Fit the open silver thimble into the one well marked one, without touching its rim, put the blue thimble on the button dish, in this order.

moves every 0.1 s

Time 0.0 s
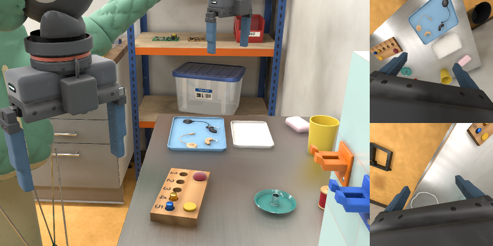C524 R465560351500600500574500567110e340525343 L525553487500600500574500567110e492501610

R498499500 L498498500
L499500497500499500500
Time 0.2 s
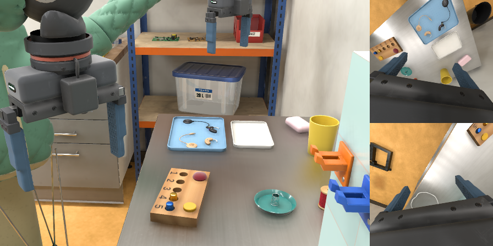C524 R465560351500600500574500567110e340525343 L525553487500600500574500567110e492501610

L501503491500498500497
L504508480500496500500
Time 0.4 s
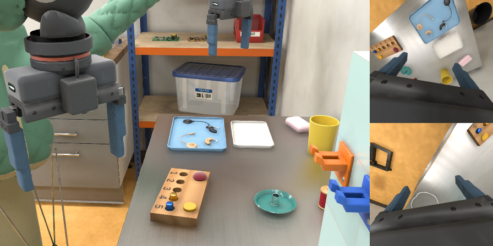C524 R465560351500600500574500567110e340525343 L526554484500600500573500569110e493500608

L507512469500493500486
L509516460500491500500
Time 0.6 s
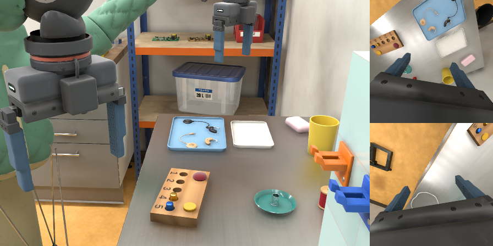C524 R465560351500600500574500567110e340525343 L528558477499600500569500573096e494496601

L510519456500490499489
L511520455499489499500
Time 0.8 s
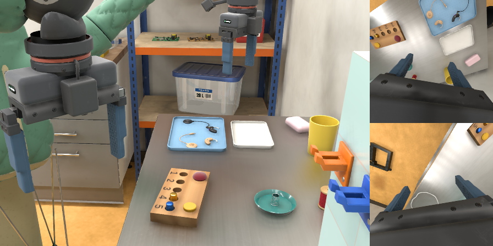C524 R465560350500600500574500567110e340525343 L531562467500600501563499578085e495492591

L511519455499489500489e515492444
L511519454499490500500e521503444
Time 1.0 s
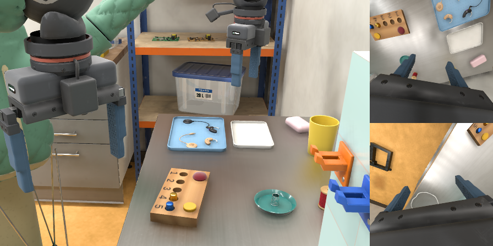C524 R465560351500600500574500567110e340525343 L533566457499600501557500582074e498489581

R499498501 L512520454499490499489e527515447
L512521454499489499500e530524450
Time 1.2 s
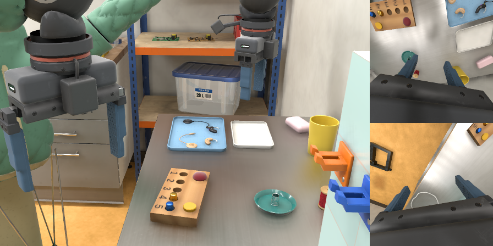C524 R465560351500600500574500567110e340525343 L536571448500600501550500586063e502492571

L512520455499489500489e528525450
L511522455499489500500e525525449
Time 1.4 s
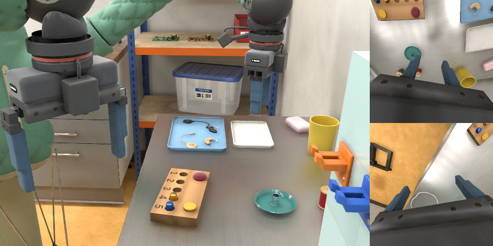C524 R465560351500600500574500567110e340525343 L539576438499600501543500590052e508496562

L510524457499489499489e524528450
R497498500 L509528461499490499500e519525452
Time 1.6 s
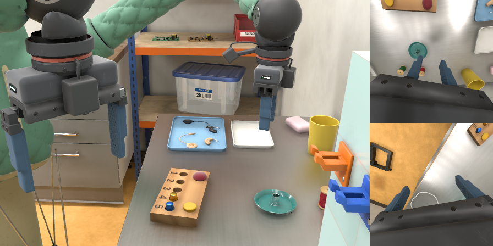C524 R465560351500600500574500567110e340525343 L541582429500600501536500593041e512501553

L509534463499489499491e513520450
L508538469499489500500
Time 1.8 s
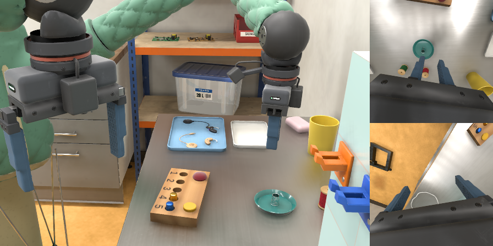C524 R465560351500600500574500567110e340525343 L543590421500600500529500596032e514504545

L506540476499490500500
L504536485500493499500
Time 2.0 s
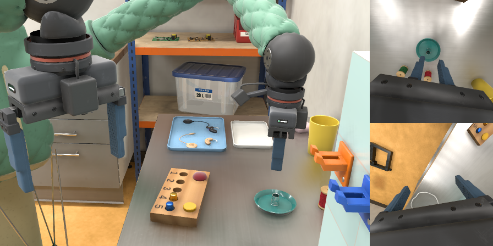C524 R465560351500600500574500567110e340525343 L545599417499600500522500598032e516507538

L501532491500496499500
L500522496
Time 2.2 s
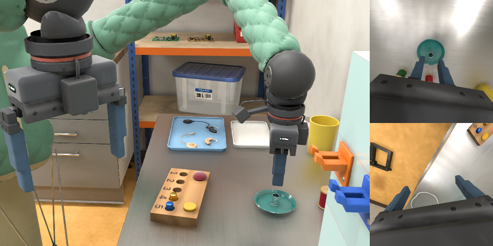C524 R465560351500600500574500567110e340525343 L545605415500600501520499598032e517509534

L499516499
L499507500
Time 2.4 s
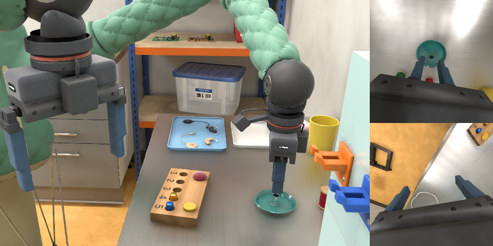C524 R465560351500600500574500567110e340525343 L545608415500600500520500598032e517511533

hold
L499499500
hold
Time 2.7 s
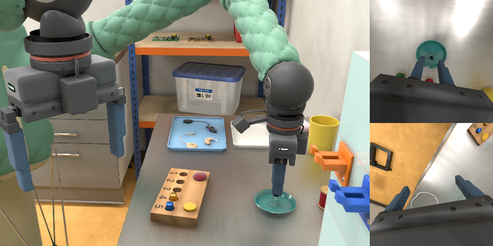C524 R465560351500600500574500567110e340525343 L545609415500600500520500598032e517511533

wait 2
L498498501
L497497501
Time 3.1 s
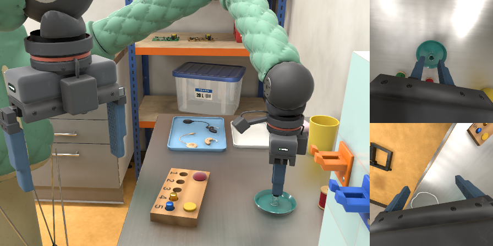C524 R465560351500600500574500567110e340525343 L545609415500600500520500598032e518511533

L497496501
hold
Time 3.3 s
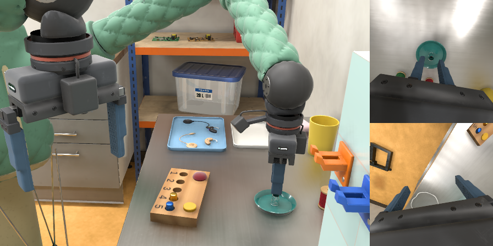C524 R465560351500600500574500567110e340525343 L545608415500600500520500598032e517511533

hold
hold
L499502500500500500497
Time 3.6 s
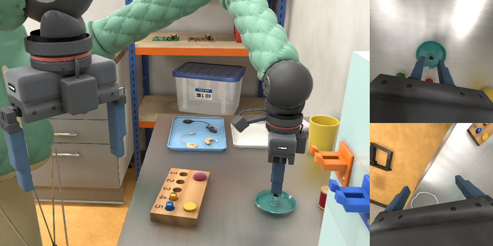C524 R465560351500600500574500567110e340525343 L545608415500600500520500598032e517511533

L499505500500500500495
L499508500
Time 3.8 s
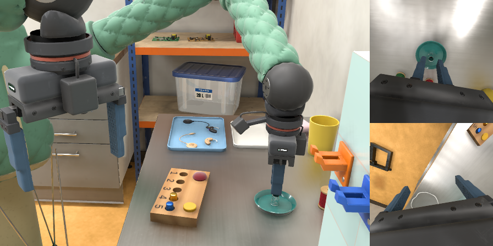C524 R465560351500600500574500567110e340525343 L545610415500600500520500598027e518511533

L499509500
L499509500
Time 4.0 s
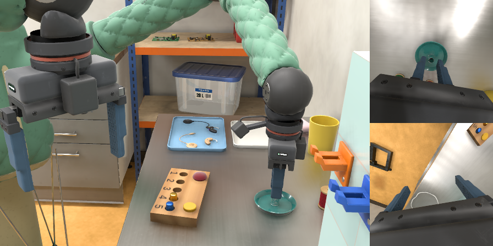C524 R465560351500600500574500567110e340525343 L545612415500600500520500598027e518512532

L499506500500500500497
L498504500
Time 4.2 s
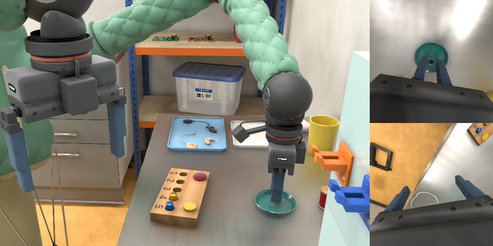C524 R465560351500600500574500567110e340525343 L545614415500600500520500598024e518513532

L498502500
hold
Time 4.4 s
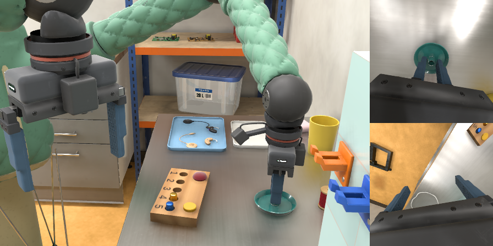C524 R465560351500600500574500567110e340525343 L545615415500600500520500598024e519513532

L499499500
L499499500500500500489
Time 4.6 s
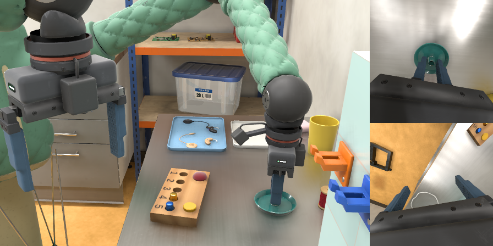C524 R465560351500600500574500567110e340525343 L545615415500600500520500598024e519513532

hold
L498498501500500499497
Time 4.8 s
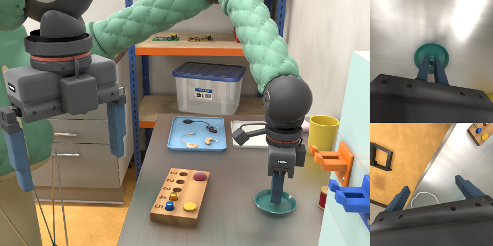C524 R465560351500600500574500567110e340525343 L545615415500600500520500598015e519513531

hold
hold
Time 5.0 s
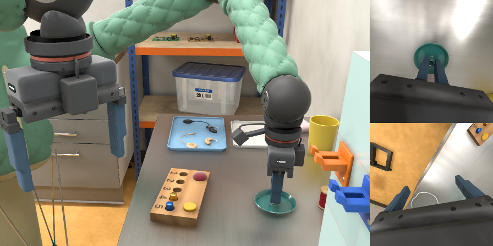C524 R465560351500600500574500567110e340525343 L545615415500600500520500598015e518513532

L499498500
hold
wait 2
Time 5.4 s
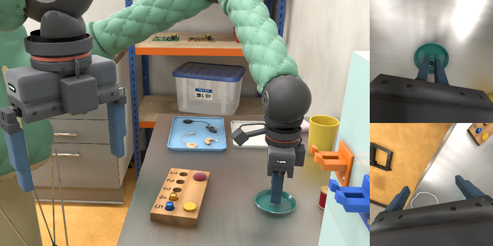C524 R465560351500600500574500567110e340525343 L545615415500600500520500598015e518513531

L499492500
L498485501
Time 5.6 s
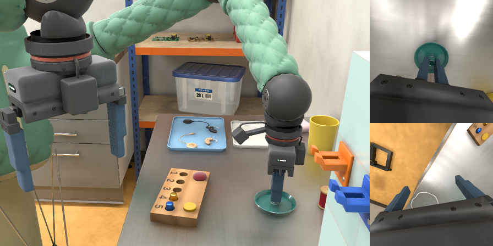C524 R465560351500600500574500567110e340525343 L545614415500600500520500598015e518513532

L493475503
L486469506
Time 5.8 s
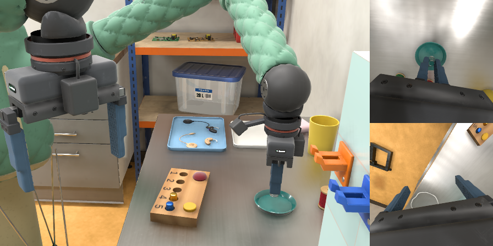C524 R465560351500600500574500567110e340525343 L544608416500600500520500598015e517511533

L472476512
L459487519e502501516
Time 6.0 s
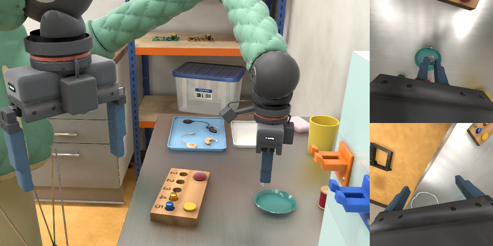C524 R465560351500600500574500567110e340525343 L537604419501600500520500598015e516507537

L452495523e507510521
L453498523500500501500
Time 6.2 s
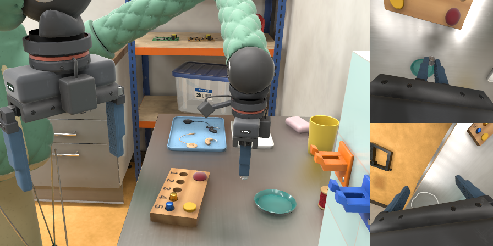C524 R465560351500600500574500567110e340525343 L527604424501600500520500598015e517508543

L453499522
L452499522
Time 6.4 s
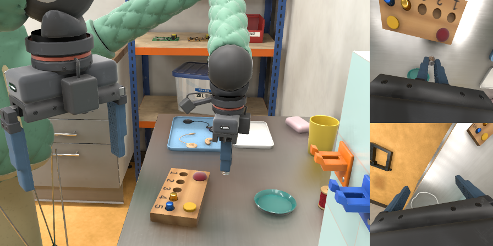C524 R465560351500600500574500567110e340525343 L517604428500600500520500598015e516507548

L452499522
L456499520e498498506
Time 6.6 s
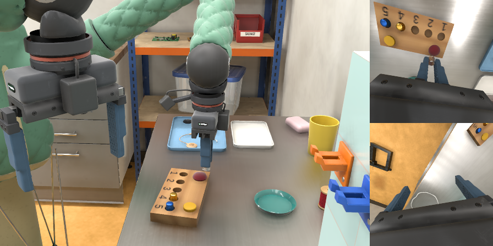C524 R465560351500600500574500567110e340525343 L508604433501600500520500598015e514505551

L463502517
L472506513
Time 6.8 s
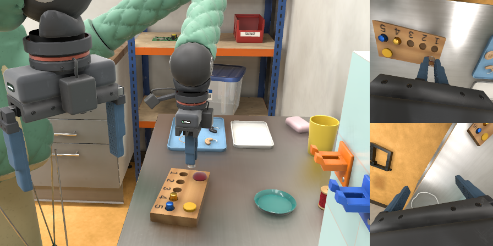C524 R465560351500600500574500567110e340525343 L501605436500600500520500598015e514504554

L483508507
L491508503
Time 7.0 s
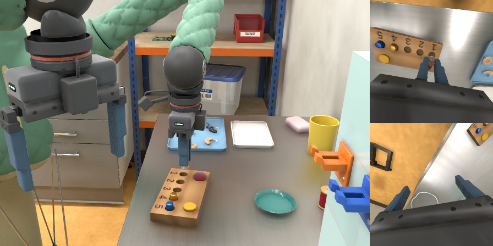C524 R465560351500600500574500567110e340525343 L498607437500600500520500598015e513504554

R498499500
L498500501
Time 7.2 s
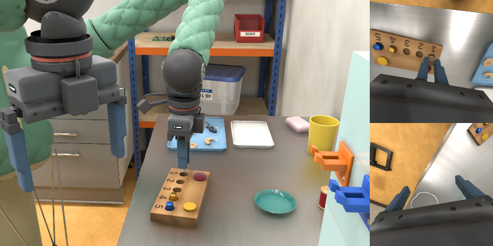C524 R465560351500600500574500567110e340525343 L498608437500600500520500598015e514504554

hold
hold
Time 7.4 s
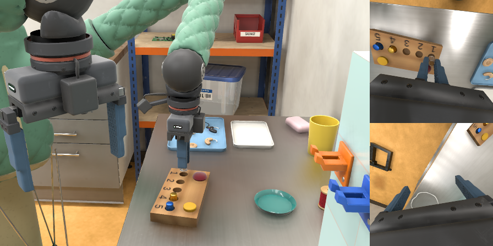C524 R465560351500600500574500567110e340525343 L497608438500600500520500598015e514504554

L499500500
L499501500
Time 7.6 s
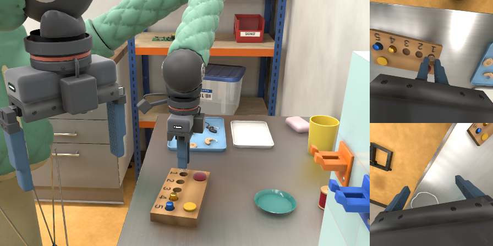C524 R465560351500600500574500567110e340525343 L498608437500600500520500598015e514504554

L498502500
L498502501
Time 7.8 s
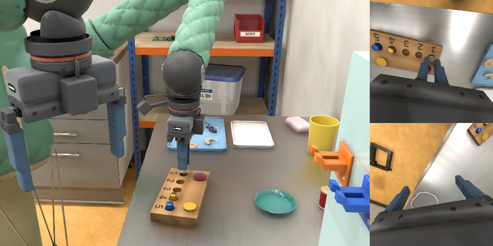C524 R465560351500600500574500567110e340525343 L497609437500600500520500598015e514504554

L498502501
hold
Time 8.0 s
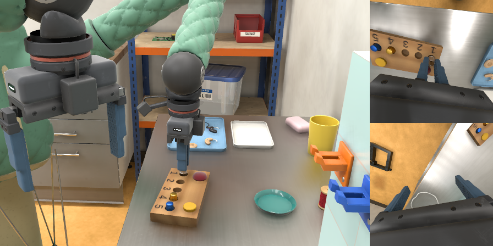C524 R465560351500600500574500567110e340525343 L497610438500600500520500598015e514504554

L499500500
L499499500
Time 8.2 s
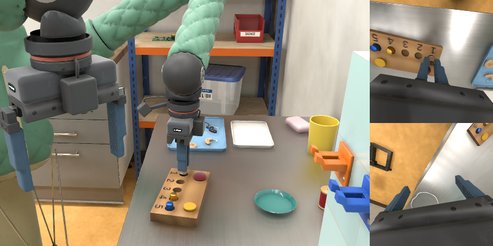C524 R465560351500600500574500567110e340525343 L497610438500600500520500598015e514504553

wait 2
L499499500
L499500499
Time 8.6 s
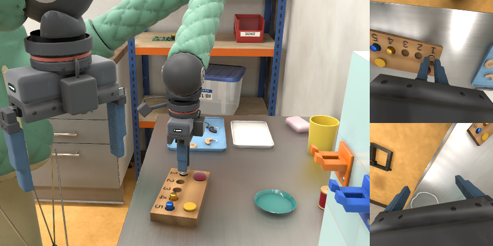C524 R465560351500600500574500567110e340525343 L498610438500600500520500598015e514504553

hold
hold
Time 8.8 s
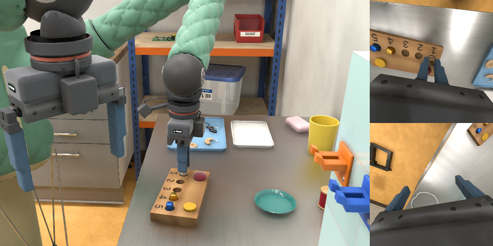C524 R465560351500600500574500567110e340525343 L498610437500600500520500598015e514505553

hold
L499500501
L499501501
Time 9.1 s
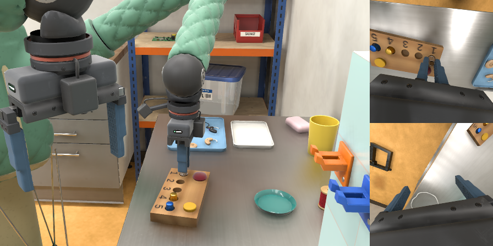C524 R465560351500600500574500567110e340525343 L498611437500600500520500598015e514505553

L498503500
L498503500
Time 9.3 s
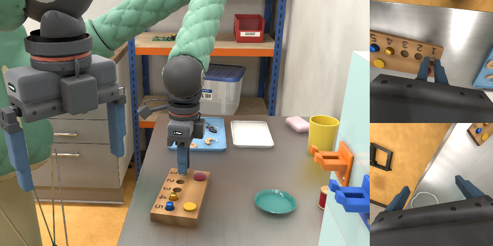C524 R465560351500600500574500567110e340525343 L497612437500600500520500598015e514505553

L499504500
L499503500
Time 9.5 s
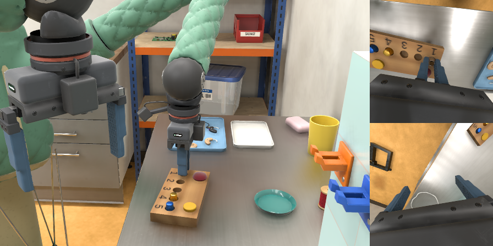C524 R465560351500600500574500567110e340525343 L498613437500600500520500598015e515505552

hold
L498500501
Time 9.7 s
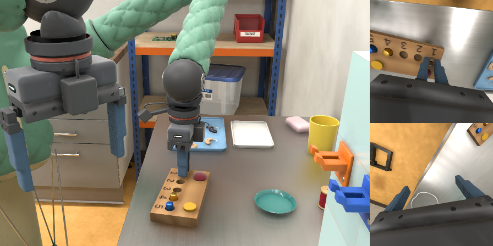C524 R465560351500600500574500567110e340525343 L498613437500600500520500598015e515505552

hold
hold
hold
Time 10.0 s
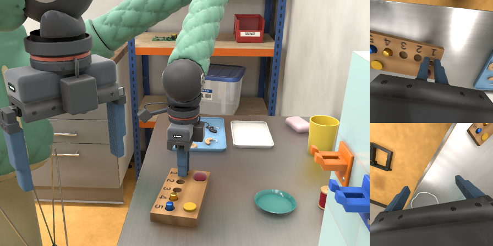C524 R465560351500600500574500567110e340525343 L497613437500600500520500598015e515505552

L499499500500500500510
L499499500500500500506
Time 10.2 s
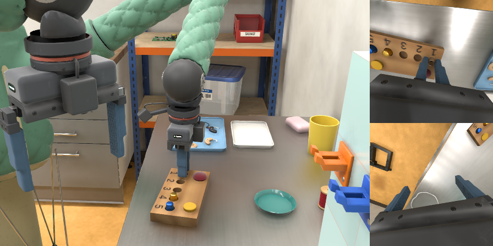C524 R465560351500600500574500567110e340525343 L498613437500600500520500598025e515505552

hold
hold
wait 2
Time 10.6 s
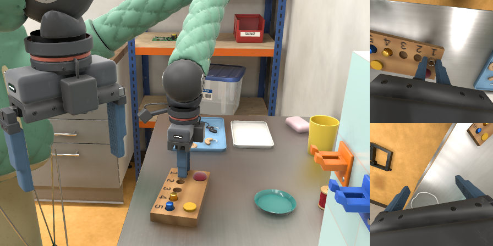C524 R465560351500600500574500567110e340525343 L498613437500600500520500598021e515505552

L498495500
L498491500
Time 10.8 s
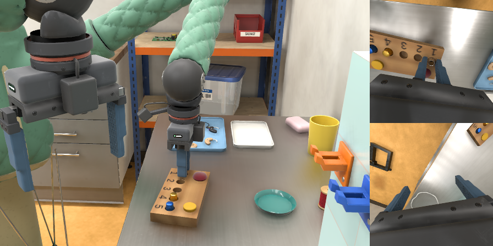C524 R465560351500600500574500567110e340525343 L497612437500600500520500598021e515505552

L499485499
L498482497
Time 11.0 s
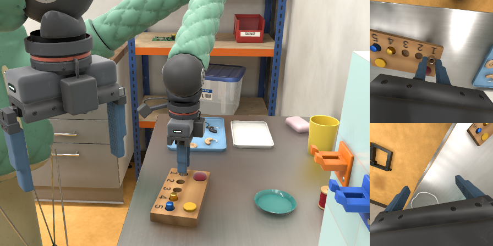C524 R465560351500600500574500567110e340525343 L498609437500600500520500598021e514504553

L496484487e500499483
L493488476500500500503e504505472
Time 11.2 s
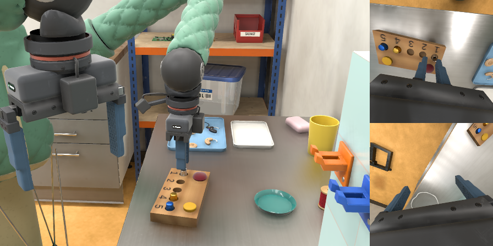C524 R465560351500600500574500567110e340525343 L497606434500600500520500598021e513503552

L491494465e505507459
L491499460500500500505e503506452
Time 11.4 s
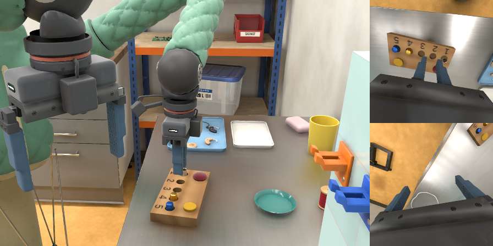C524 R465560351500600500574500567110e340525343 L495606426500600500520500598026e514504545

L490500457e506514452
L490500458e506518454
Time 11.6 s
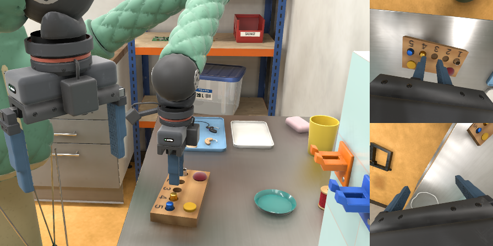C524 R465560350500600500574500567110e340525343 L493606417500600500520500598026e515505536

L491500465e502513459
L492499472e498507465
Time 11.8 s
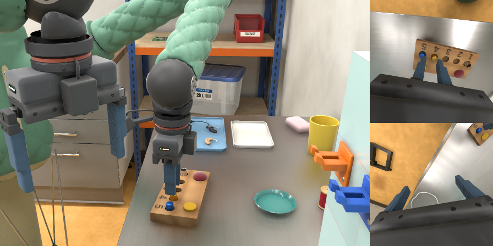C524 R465560351500600500574500567110e340525343 L492606410500600500520500598026e515507528

L494498481e499506474
L496499488500500500503e501507481
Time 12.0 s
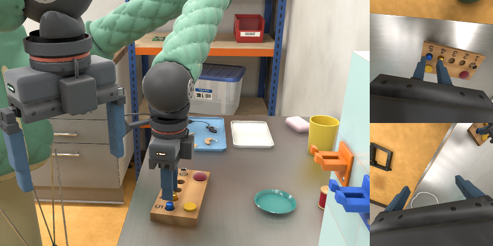C524 R465560351500600500574500567110e340525343 L491606406500600500520500598026e514508524

hold
R500499501 L499499499
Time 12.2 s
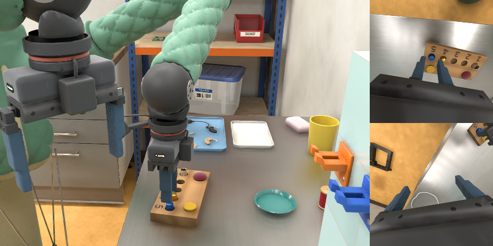C524 R465560350500600500574500567110e340525343 L491607405500600501520500598029e514508522

hold
hold
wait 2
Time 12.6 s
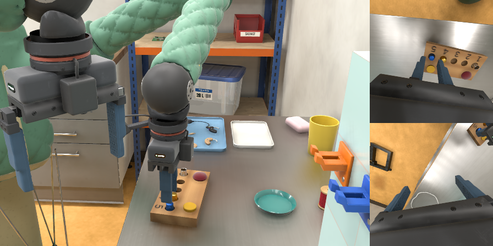C524 R465560351500600500574500567110e340525343 L491607405500600500520500598029e514508522

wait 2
L500499501
hold
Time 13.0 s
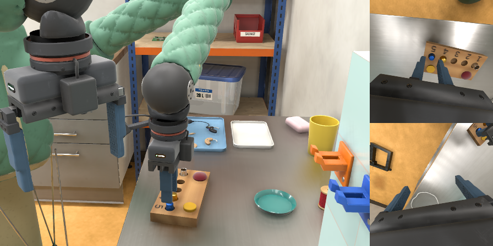C524 R465560351500600500574500567110e340525343 L491607405500600500520500598029e514508522

hold
hold
L499502501499500500497
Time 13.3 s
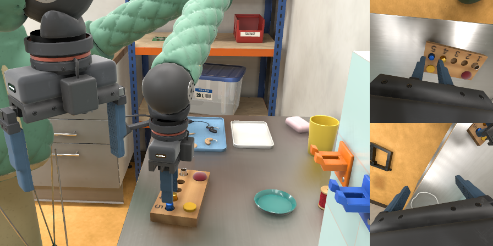C524 R465560351500600500574500567110e340525343 L491607405500600500520500598029e514508522

L499505501
L499508502
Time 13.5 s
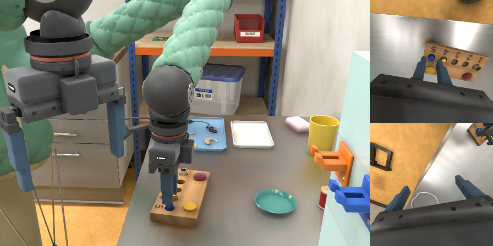C524 R465560351500600500574500567110e340525343 L491608405500600500520500598026e515509523

L499509501500500499497
L499509501
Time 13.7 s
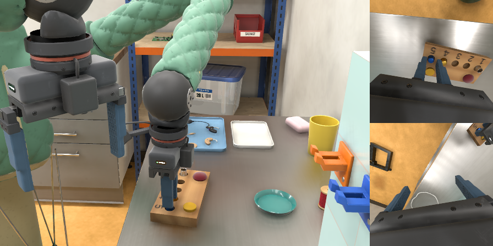C524 R465560351500600500574500567110e340525343 L491611405500600500520500598023e515509522

L499506500
L499504500
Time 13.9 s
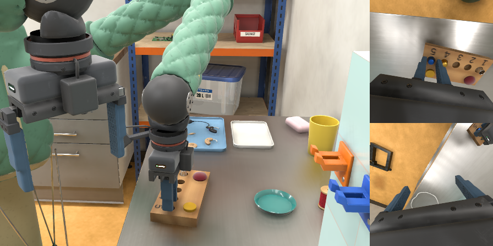C524 R465560351500600500574500567110e340525343 L491612405500600500520500598023e515509521

L499502501
L499501501
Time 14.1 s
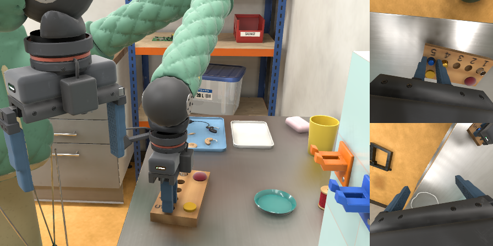C524 R465560351500600500574500567110e340525343 L491613405500600500520500598023e515510521

hold
L499499500500500500490
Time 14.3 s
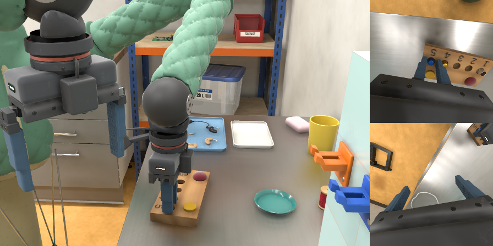C524 R465560351500600500574500567110e340525343 L491613405500600500520500598023e515510521

hold
L499498501
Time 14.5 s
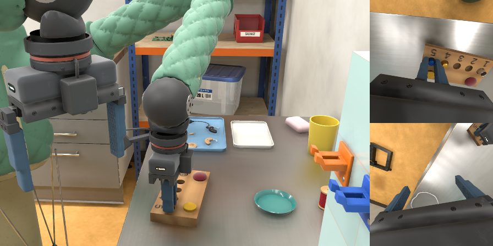C524 R465560351500600500574500567110e340525343 L491613405500600500520500598015e515510521

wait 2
L500498500500500500497
hold
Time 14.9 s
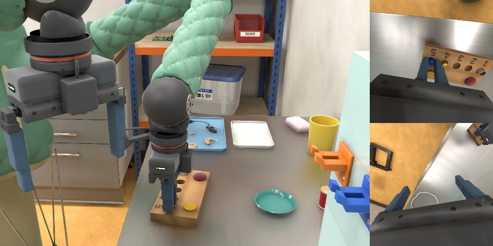C524 R465560351500600500574500567110e340525343 L491613405500600500520500598015e515510521

L499499501
hold
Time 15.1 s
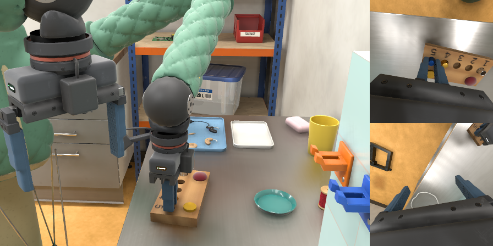C524 R465560351500600500574500567110e340525343 L491613405500600500520500598015e515510521

hold
hold
L499495500
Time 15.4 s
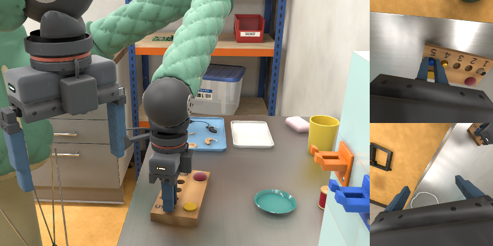C524 R465560351500600500574500567110e340525343 L491613405500600500520500598015e515510521

L499490500
L500484501
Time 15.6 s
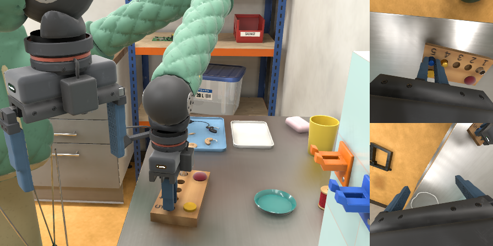C524 R465560351500600500574500567110e340525343 L491612405500600500520500598015e515509521

L502480502e501502500
L512481503e503505503
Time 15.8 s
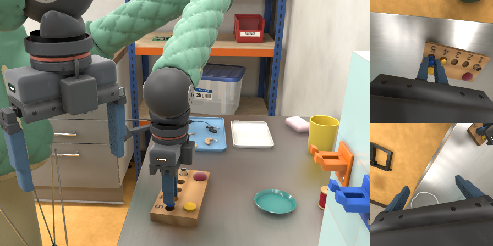C524 R465560351500600500574500567110e340525343 L492608405500600500520500598015e514508523

L524484505e505507506
L536490507e508511508
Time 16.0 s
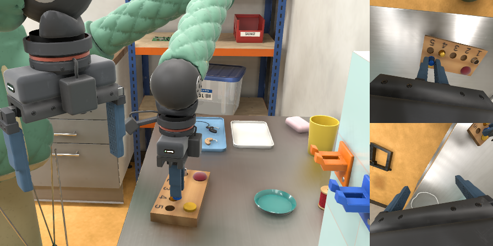C524 R465560351500600500574500567110e340525343 L496605406500600500520500598015e515509526

L544495509e510515508
L549499510e510517508
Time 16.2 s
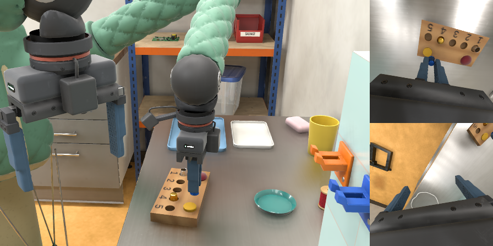C524 R465560351500600500574500567110e340525343 L506604408500600500520500598015e517511529

L551499510e510517507
L552498510
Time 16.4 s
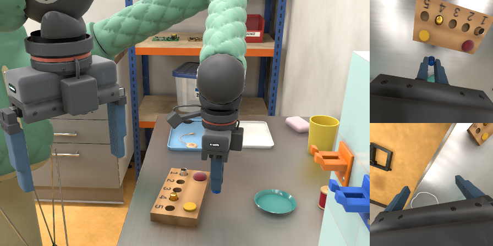C524 R465560351500600500574500567110e340525343 L517604410500600500520500598015e519514533

L552498510
L551499510
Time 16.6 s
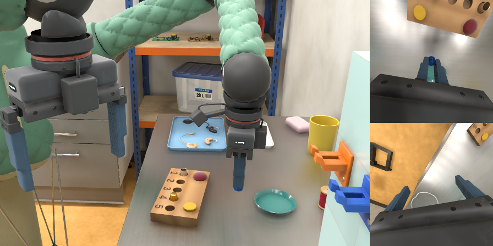C524 R465560351500600500574500567110e340525343 L528604412499600500520500598015e520516536

R498499500 L547501509
L535509507
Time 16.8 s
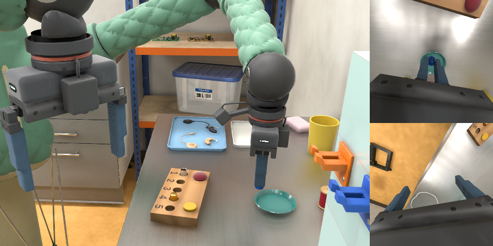C524 R465560351500600500574500567110e340525343 L538604414499600500520500598015e522518537

L523517505
L510517502e506516489
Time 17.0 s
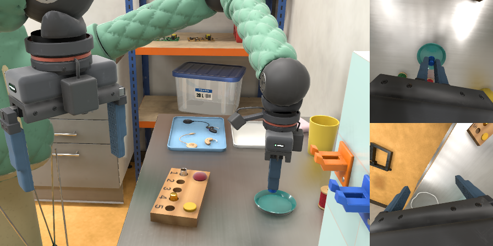C524 R465560351500600500574500567110e340525343 L544608415500600500520500598015e523520537

L503512500e505513489
L499505500e503509489
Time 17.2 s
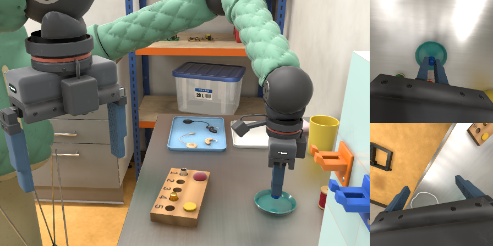C524 R465560351500600500574500567110e340525343 L545611415500600500520500598015e524522537

hold
hold
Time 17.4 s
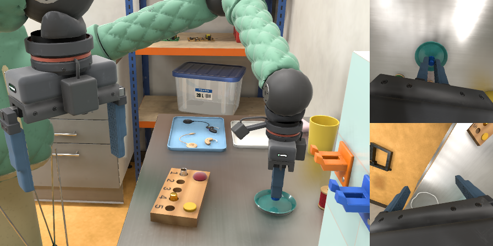C524 R465560351500600500574500567110e340525343 L545612415500600500520500598015e524523537

hold
hold
hold
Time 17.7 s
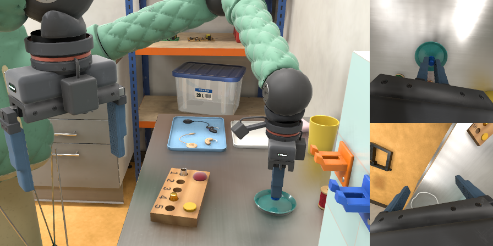C524 R465560351500600500574500567110e340525343 L545612415500600500520500598015e524523537

L498498499
hold
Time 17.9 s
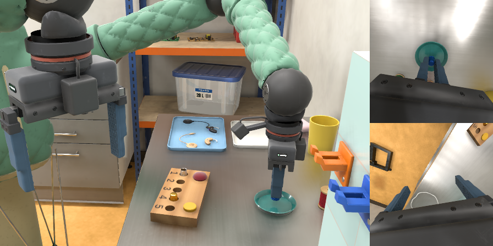C524 R465560351500600500574500567110e340525343 L545612415500600500520500598015e524523537

hold
L498498500
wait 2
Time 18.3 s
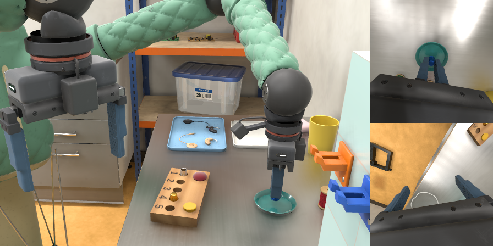C524 R465560351500600500574500567110e340525343 L545612415500600500520500598015e524523537

L499503500
L499507500
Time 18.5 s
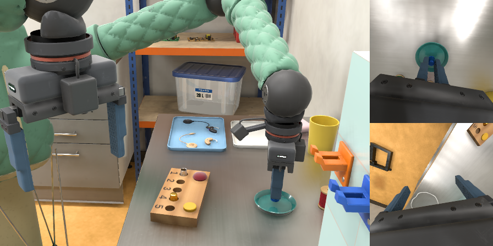C524 R465560351500600500574500567110e340525343 L545613415500600500520500598015e524523536

L498507501
L498503500
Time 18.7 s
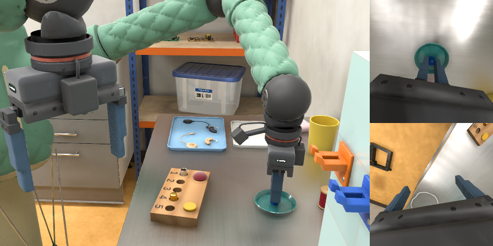C524 R465560351500600500574500567110e340525343 L545615415500600500520500598015e524523536

L498501500
L499499500
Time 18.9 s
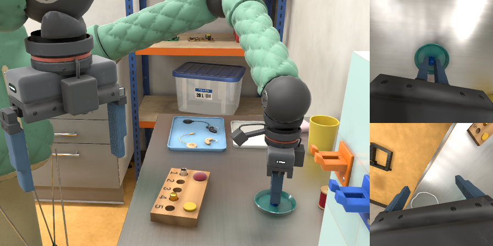C524 R465560351500600500574500567110e340525343 L545615415500600500520500598015e524524536

hold
hold
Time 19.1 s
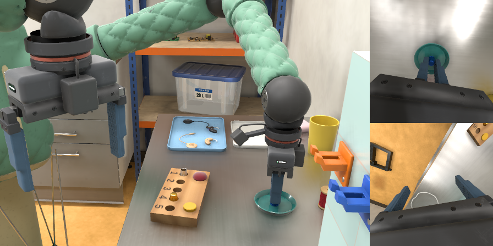C524 R465560351500600500574500567110e340525343 L545615415500600500520500598015e524524536

L498498500500500500509
hold
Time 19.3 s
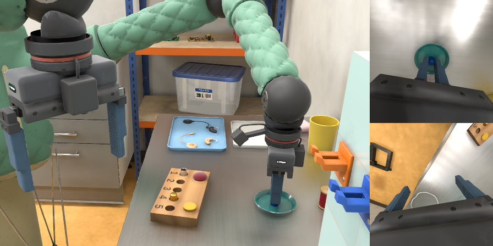C524 R465560351500600500574500567110e340525343 L545615415500600500520500598024e524524536

hold
L499498501
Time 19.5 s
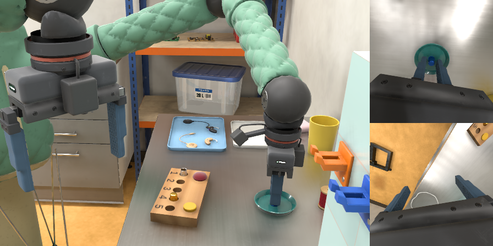C524 R465560351500600500574500567110e340525343 L545615415500600500520500598024e524524536

L499496501500500500505
L499490501
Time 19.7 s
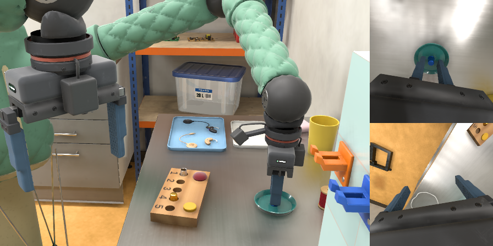C524 R465560351500600500574500567110e340525343 L545615415500600500520500598029e524524536

L498482500500500500510
L498470500
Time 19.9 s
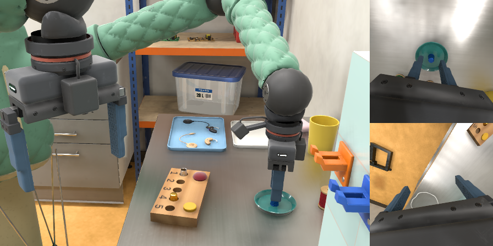C524 R465560351500600500574500567110e340525343 L545611415500600500520500598039e523522537

L498461500500500500508
L498459500
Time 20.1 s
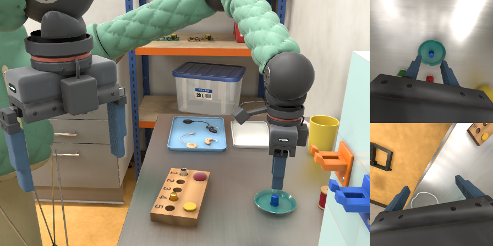C524 R465560351500600500574500567110e340525343 L545602415500600499520501598047e522519538

L499465501501500499503e497495493
L499474500e499499492
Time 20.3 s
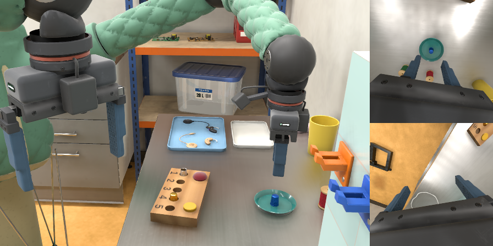C524 R465560351500600500574500567110e340525343 L545595415500600500520500598050e521517539

L499483500500500500500e499500491
L499491500
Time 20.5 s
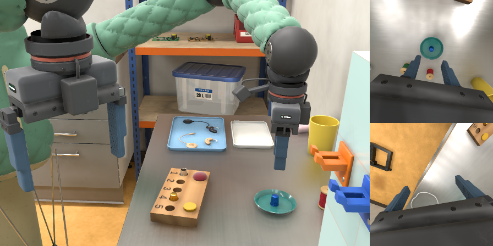C524 R465560351500600500574500567110e340525343 L545593415500600500520500598050e521516539

hold
hold
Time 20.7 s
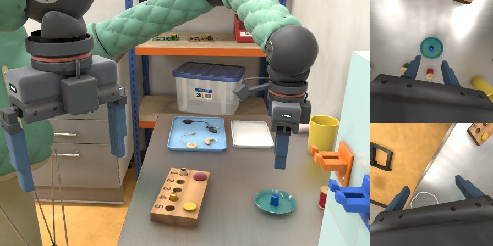C524 R465560351500600500574500567110e340525343 L545593415500600500520500598050e520516539

hold
hold
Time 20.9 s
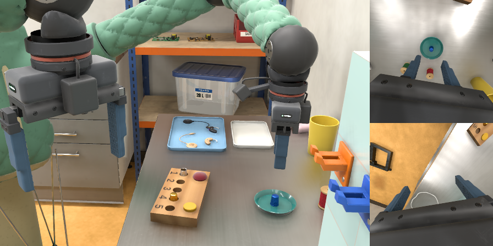C524 R465560351500600500574500567110e340525343 L545593415500600500520500598050e520516539

hold
hold
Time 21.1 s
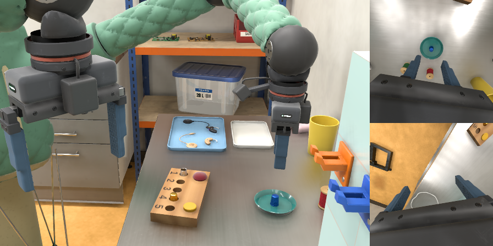C524 R465560351500600500574500567110e340525343 L545593415500600500520500598050e520516539

hold
hold
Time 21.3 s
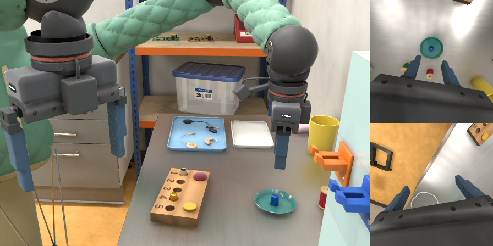C524 R465560351500600500574500567110e340525343 L545593415500600500520500598050e520516539

done
